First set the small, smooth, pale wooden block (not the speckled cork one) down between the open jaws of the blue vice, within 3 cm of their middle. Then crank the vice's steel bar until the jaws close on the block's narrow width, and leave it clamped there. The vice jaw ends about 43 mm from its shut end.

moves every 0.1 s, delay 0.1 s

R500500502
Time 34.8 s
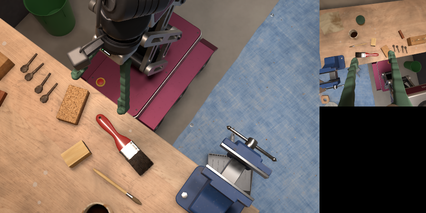C575 R474656300469593480421486559096e485550392

R500506500498501501500
R497518498496502503500
R493530497494503504500
R490539495491504505500
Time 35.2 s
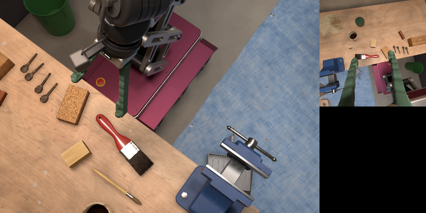C575 R472663299465590476423487562096e486552388

R489543495490504506500
R491545496490504507500
R491546496490504507500
R491545496490504506500
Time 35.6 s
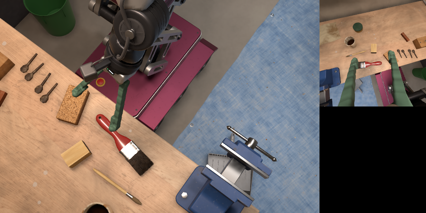C575 R466683296454582466428489569096e494558375

R490545496490504506500
R490545496490504506500
R489545496490505506500
R487545495490505506500
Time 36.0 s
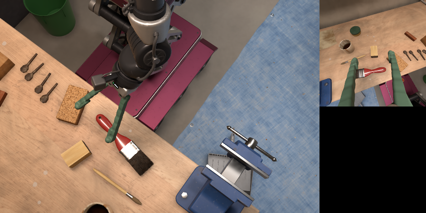C575 R461703294445572458434493575096e505573357

R487544494489504506500
R487543494489504506500
R488537495491504505500
R489529496493503504500
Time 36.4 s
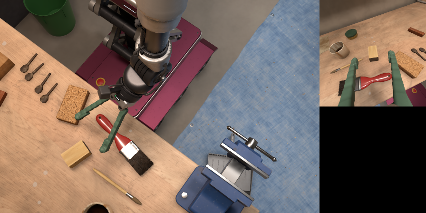C575 R455721291436560452439498579096e509596339

R494517498495502503500
R498506501498501501500
hold
hold
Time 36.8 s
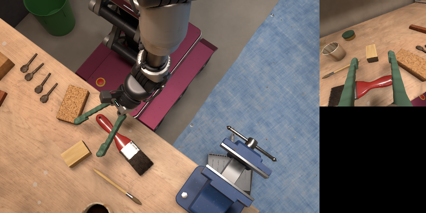C575 R453726290434556451441500581096e510602335

hold
hold
hold
R502499502
hold
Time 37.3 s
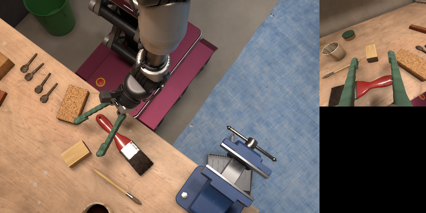C575 R453726291434557451441500580096e510602336

hold
R500500500500500500486
R494507493
R488515486
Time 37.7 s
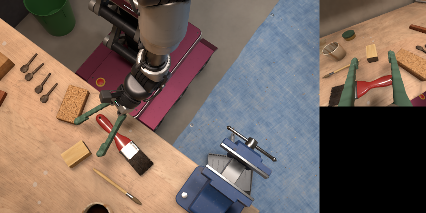C575 R452727289434557451441500580082e509603335

R485517485
R485515487
R486513489e486522488
R487513490e487522489
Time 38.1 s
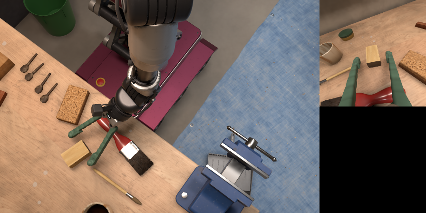C575 R446734283434557451441500581082e505611330

R490511493e485520490
R492507495
R495504498
hold
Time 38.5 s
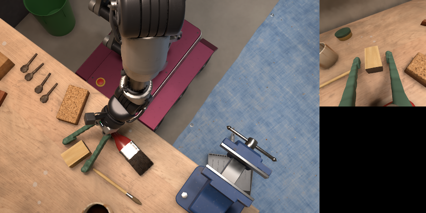C575 R442738280434557451441500581082e502615328

hold
hold
R501499501500500500460
R501499501500500500460
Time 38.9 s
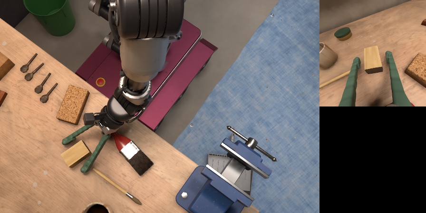C575 R442739280434557451441500580082e502615328

R501499501500500500460
R501499502500500500460
R501499501500501500490
R501499501500501500490
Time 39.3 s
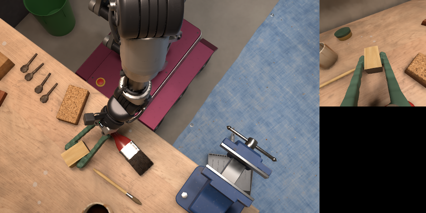C575 R442738280434557452441500581046e502615328

R500495502501501498490
R500486502505503493500
R500483503508505489500
R500486504509505487500
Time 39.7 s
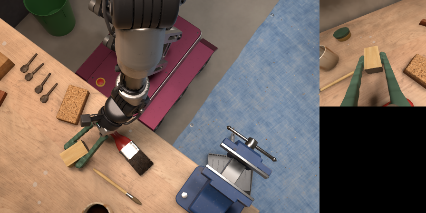C575 R442734280437566458445500583046e499606331

R501490503509505486500
R501493504510506485500
R502495504509506485500e471492501
R502496502507506485500e447494500
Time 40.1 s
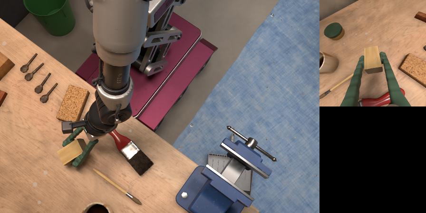C575 R442731281451583474452499588046e492596336

R501497503507505485500e427497502
R500497504508505484500
R501497505508506483500
R502497504507506483500
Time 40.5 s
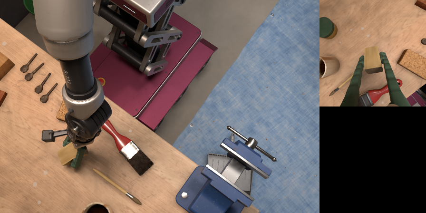C575 R442730281470594487460500592046e465592340

R502499504507505483500
R502501504507505483500
R502502505506506483500
R503502504506506483500
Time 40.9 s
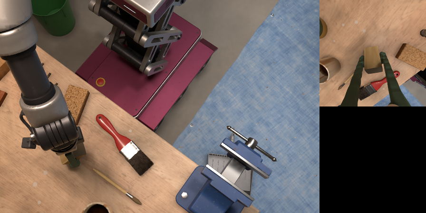C575 R443730281494600498468500595046e442598344

R503502503505506483500
R503503503505506484500
R503504503504506483500
R503504503504505483500
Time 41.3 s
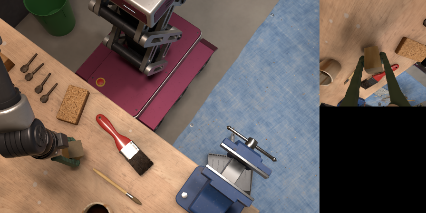C575 R444731282516599504475500597046e430606347

R502504502503505483500
R502504502503506483500
R503505502503506483500
R503506502502506483500
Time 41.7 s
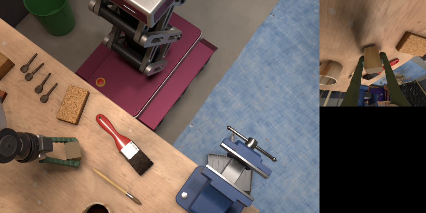C575 R445733282541591507484500599046e418619351

R503507502501505486500
R502509502501502492500
R502508502
R502505501500500500500
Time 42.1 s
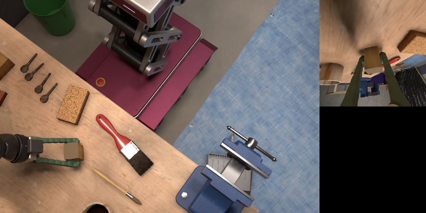C575 R445736282557582506489500599046e411632354

hold
R502505501
hold
R502506501501500501540
hold
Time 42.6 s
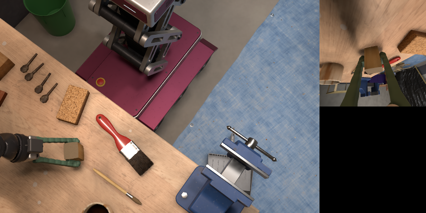C575 R445736282557582505489501599046e411633354

hold
hold
hold
hold
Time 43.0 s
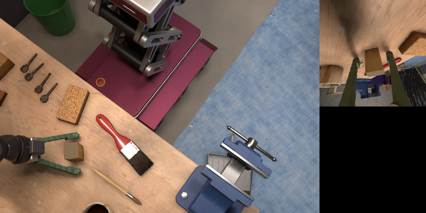C575 R445738282557582506489500599086e411634353

R501498501500498502500
R501498502499494506500
R501497502498490510500
R500497501497488512500
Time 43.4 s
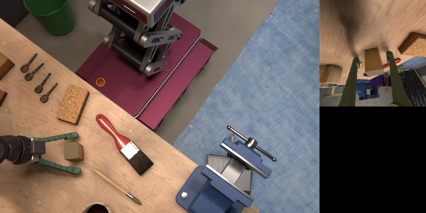C575 R445737282551585509483500599086e414630351

R500497500497487513500
R499497501496487513500
R500497501495486512500
R500497501495487512500
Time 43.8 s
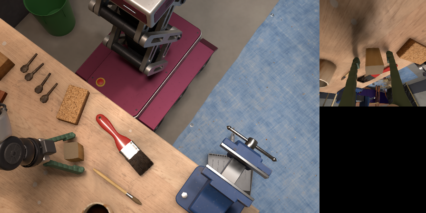C575 R444737282532594512464501593086e421621347

R499497500495487512500
R500497500494487512500
R501497500493487511500
R500497501493486511500
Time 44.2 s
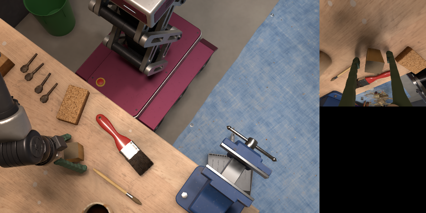C575 R444736282513599508446500584086e428612345

R500497500492487510500
R500497499491487510500
R500496500491487510500
R500496500491487509500
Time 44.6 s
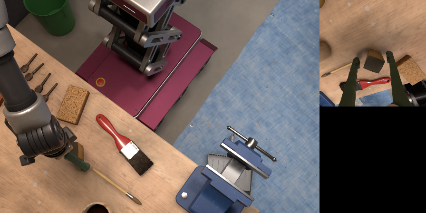C575 R443735281497600497430500571086e436603345

R500497499490487509500
R501498499490487508500
R502498500490487508500
R502498502491488507500
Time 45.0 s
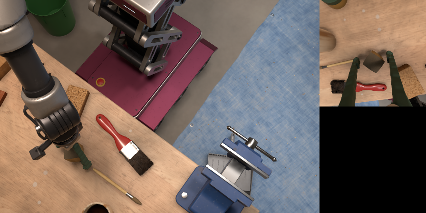C575 R443734280488597480417501556086e449594343

R503499504493489506500e527501488
R502502508495492504500e499508494
R501502505495495503500e469514502
R498501503494496502500e461516505
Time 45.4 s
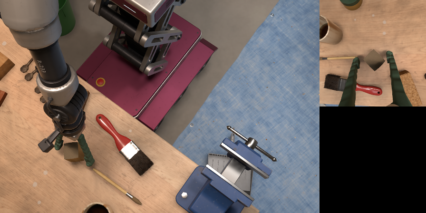C575 R444734280484594469410499543086e452592343

R499500503495495502500
R503498501495494502500
R502499501493492503500
R499499501489489503500
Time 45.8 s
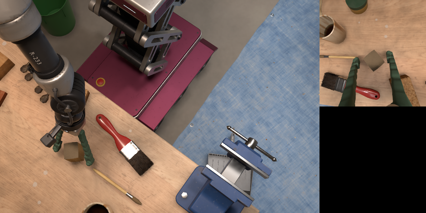C575 R444733280484590460407499536086e439595348

R500497500487487503500
R502496499487486503500
R504497499487486502500e451537520
R503498500487487501500e446545526
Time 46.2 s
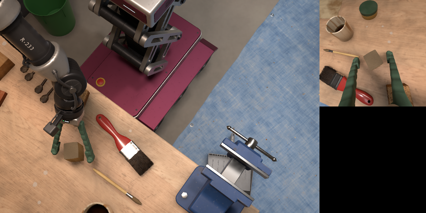C575 R444732279490581442401499517086e420605356

R502499501487487501500e437561539
R503498501488487500500e431583555
R502497500488489499500e439595564
R500496500489490499500e459589558
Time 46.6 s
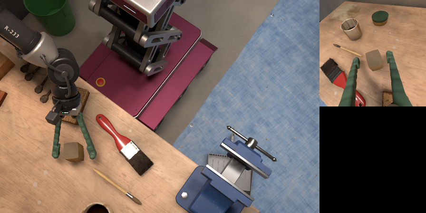C575 R445731279500571429400500500086e399625371

R501498500491492499500e479565542
R502498500e493535519
hold
hold
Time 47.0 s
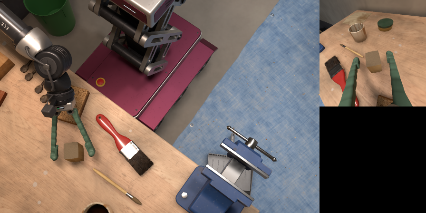C575 R444729278508562422401500490086e388652391

hold
hold
R501500501500499500460
R501500501500499500460
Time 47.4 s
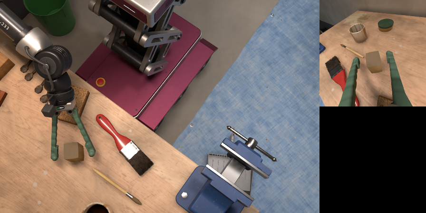C575 R445730278509561422401500489086e388652391

R501500501500500501460
R501500502500500501460
R502500502500500500460
R501500501500500500490
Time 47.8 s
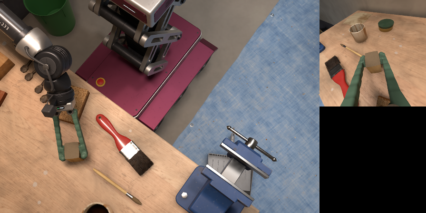C575 R444730278509561422401500489040e388652391

R502498501500500500490
R506487500500501500490e502499494
R511472500500503500500e502495493
R517461500500504500500e504483486
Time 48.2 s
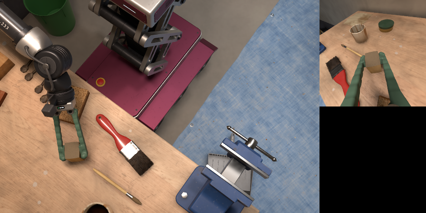C575 R446726278508561421400500490039e388651391

R521456498500504500500
R528458496500506500500
R535463496499508500500
R541472496499510500500
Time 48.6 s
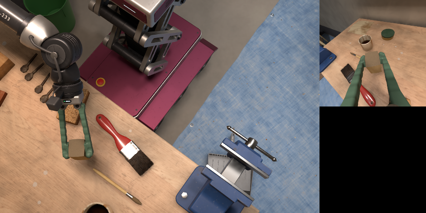C575 R454710277503562421400500497039e390641383

R545478495499511500500
R548483494499512501500
R551486494499513501500
R550489495499513500500
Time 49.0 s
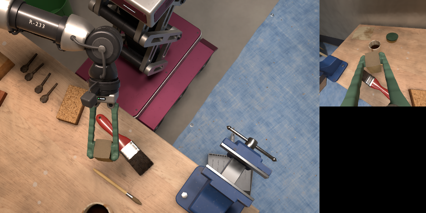C575 R475699274488560421401500515039e411636353

R550489495499513500500e554507452
R549490495500512501500e556501459
R551491495500511500500e563483465
R551492496499511500500e566468473
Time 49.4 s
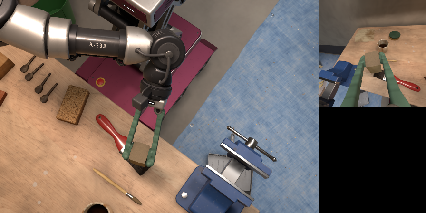C575 R496695271473560425406500533039e439633333

R551491496499510500500e568465481
R551494496500509500500e565472488
R551495495501509499500e560488491
R551496495501508499500e556493495
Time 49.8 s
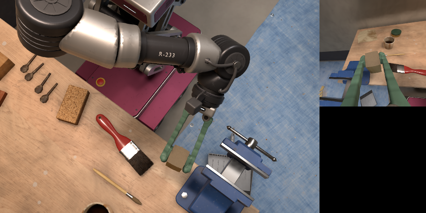C575 R518692268461559429412500548039e472620326

R551500496501507499500
R551501496500506499500e548508499
R549501495501505499500e548505503
R541501496501504499500e537508503
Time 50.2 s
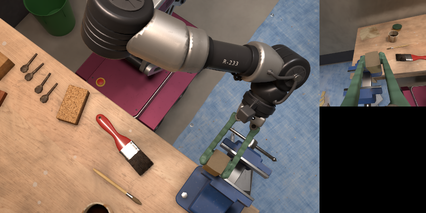C575 R540692266454561435418500558039e499620326

R530501498500502499500
R516501499
hold
R501499501500500500500
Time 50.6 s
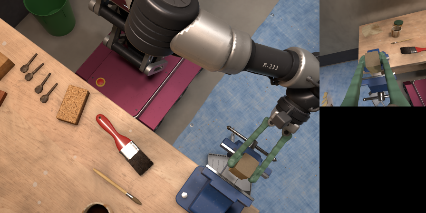C575 R551693264452561437420500560039e508623327

hold
hold
R499510499
R499522497
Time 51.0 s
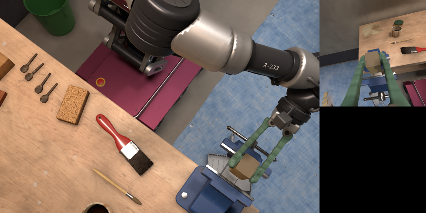C575 R551693264452561437420500561039e508624327

R500531497
R500533500e494525494
R500530501e492526494
R500525501
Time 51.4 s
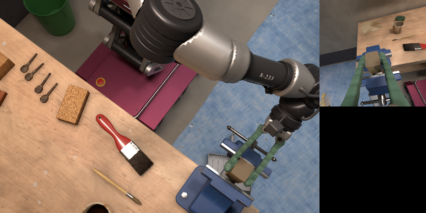C575 R550705263452561437421500561039e509630326

R501518501
R501513502
hold
R501501501
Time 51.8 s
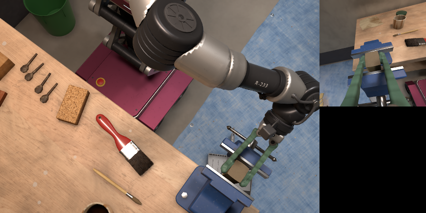C575 R550714263452561437421500561039e510636325

hold
hold
R501500501500500500523
hold
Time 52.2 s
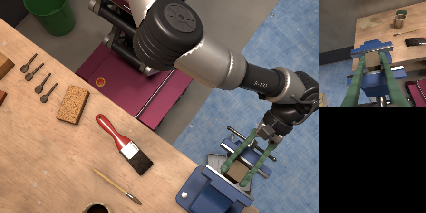C575 R550715263452562437420500561044e510636325

hold
hold
R504493506499500500500
R510481514
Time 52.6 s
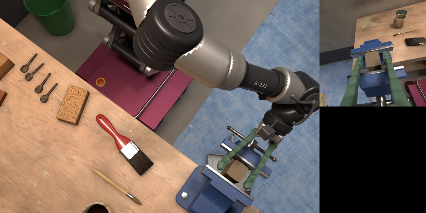C575 R551714264452561437420500561062e511636326

R516475526498500502500
R519481539496500503500e515483507
R519492545495500504500e525478513
R518502548495501504500e532478518
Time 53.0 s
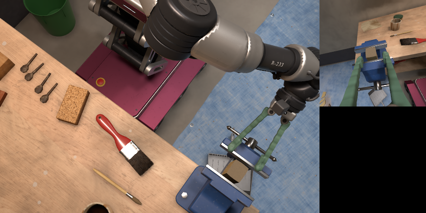C575 R558706278451556433420501560062e520627330

R511516542496501504500e530490516
R502531531497501503500e519509507
R496537517498501502500
R496532506
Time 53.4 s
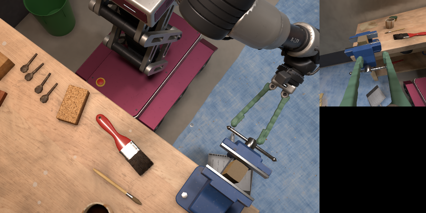C575 R560718292448550431420500560062e533629336

R498520501
hold
hold
hold
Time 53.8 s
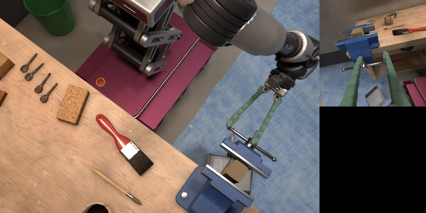C575 R559723292448550431420500560062e534633336

hold
R501500501500500500460
R501500501500500500460
R500500501500500500460
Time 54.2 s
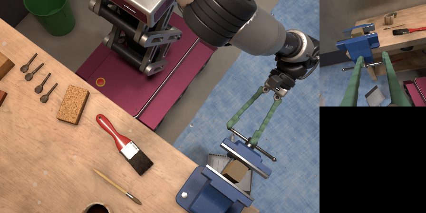C575 R559723292448550431420500560036e534633336

R500499501500500500464
hold
hold
R499505503
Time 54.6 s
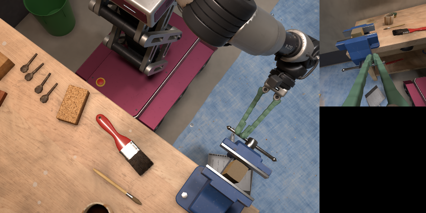C575 R559723292448550431420500560000e534632336

R495515506
R495529505e493522493
R500544500e498537495
R511552492e505544500
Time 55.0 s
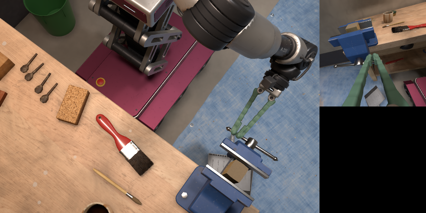C575 R557730293448549430420501561000e534636335

R527545481
R539525474
R543498470e516522513
R538477471e510506508
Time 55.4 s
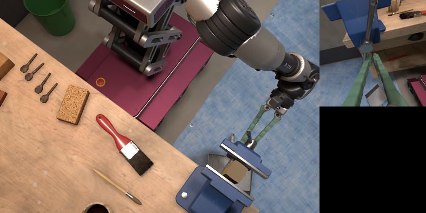C575 R568745284447550432421500561000e543654341

R527458478e502484500
R510449491e490465489
R492448504e476452481
R475454515e466450477
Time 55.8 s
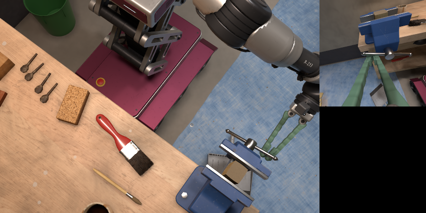C575 R577730278448551431420500560000e547650344

R460466525e461456477
R454492530e464474480
R456519530e473497484
R468538521e482519487
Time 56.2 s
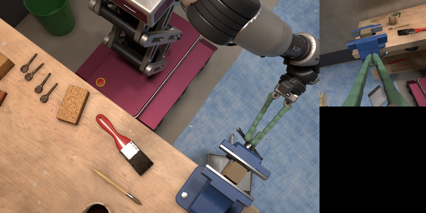C575 R562721288449550430420502560000e536633337

R484551511e494538492
R503554498e504545499
R521548486
R536529476
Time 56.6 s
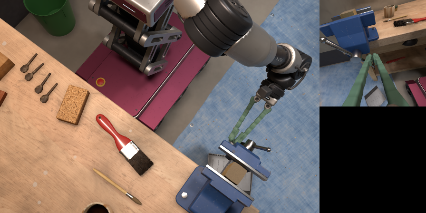C575 R561743288447550431421500561000e539650338

R542503470e517526513
R540481470e513510510
R529461476e503489501
R513450489
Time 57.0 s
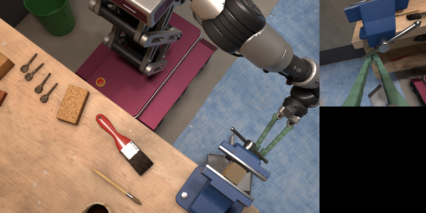C575 R576738277447550432421499561000e547655344

R494446502
R477453514
R462464524e461454477
R455489530e460473478
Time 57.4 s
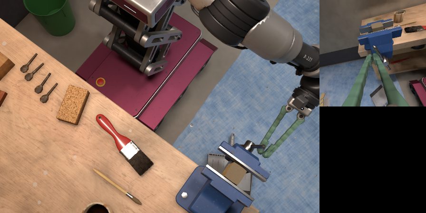C575 R569720282449550430420502559000e538635338

R456515530
R464536524
R481550514
R499554502e501544497
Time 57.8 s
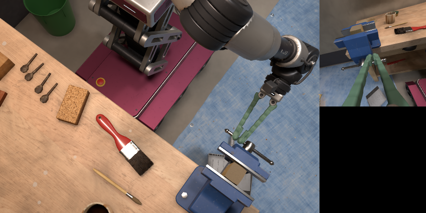C575 R556731289448549430420502560000e534638335

R518551489
R533535477
R542510470e519531514
R540485471e514513510
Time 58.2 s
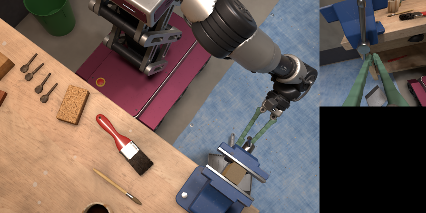C575 R568745281447550432421500561000e543655341

R531464476e506493503
R515450487e493472492
R497446500
R480452512
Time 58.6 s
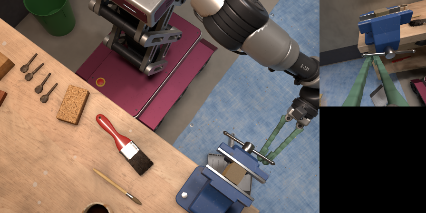C575 R575729276448551431420500560000e544646341

R464462523
R458481528e462467480
R463500525e469486484
R472510520e478498488
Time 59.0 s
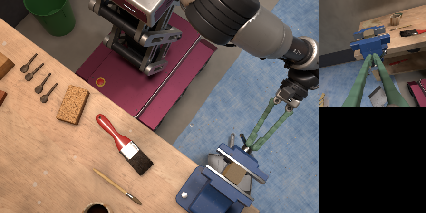C575 R561720285449550430420502559000e533631336

R482513515e485505491
R489511510
hold
hold
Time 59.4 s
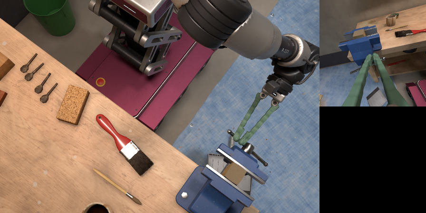C575 R557722287449549430420502560000e531632335

R495508507
hold
R501502507502501501540
R512491507502501501540
R521480512502501500540
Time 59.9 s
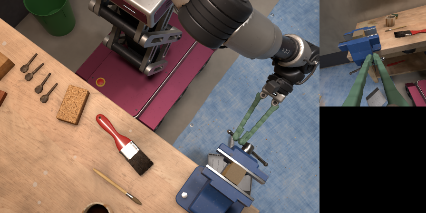C575 R558721288448549430420501560021e533631336

R522474519503500499540
R519474522503500498540
R517475523503500498540e500474507
R516478522503500498516e500476507
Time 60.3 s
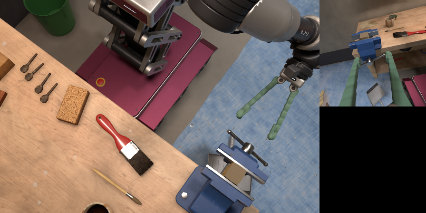C575 R567710297449553432420500560095e537622340

R515481519502501498500
R509488512501501499500
R504494505
hold
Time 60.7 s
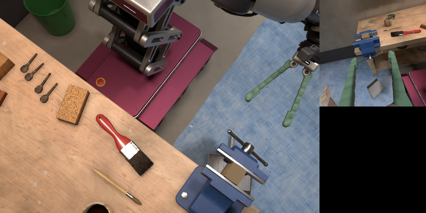C575 R571704302450556434420500560096e539617343

hold
hold
hold
hold
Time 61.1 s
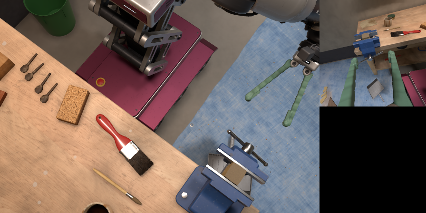C575 R571704302450556434420500561096e539617343

hold
hold
hold
hold
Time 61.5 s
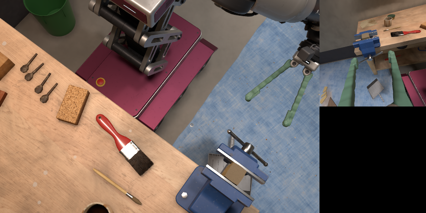C575 R571704302450556434420500561096e539617343

done
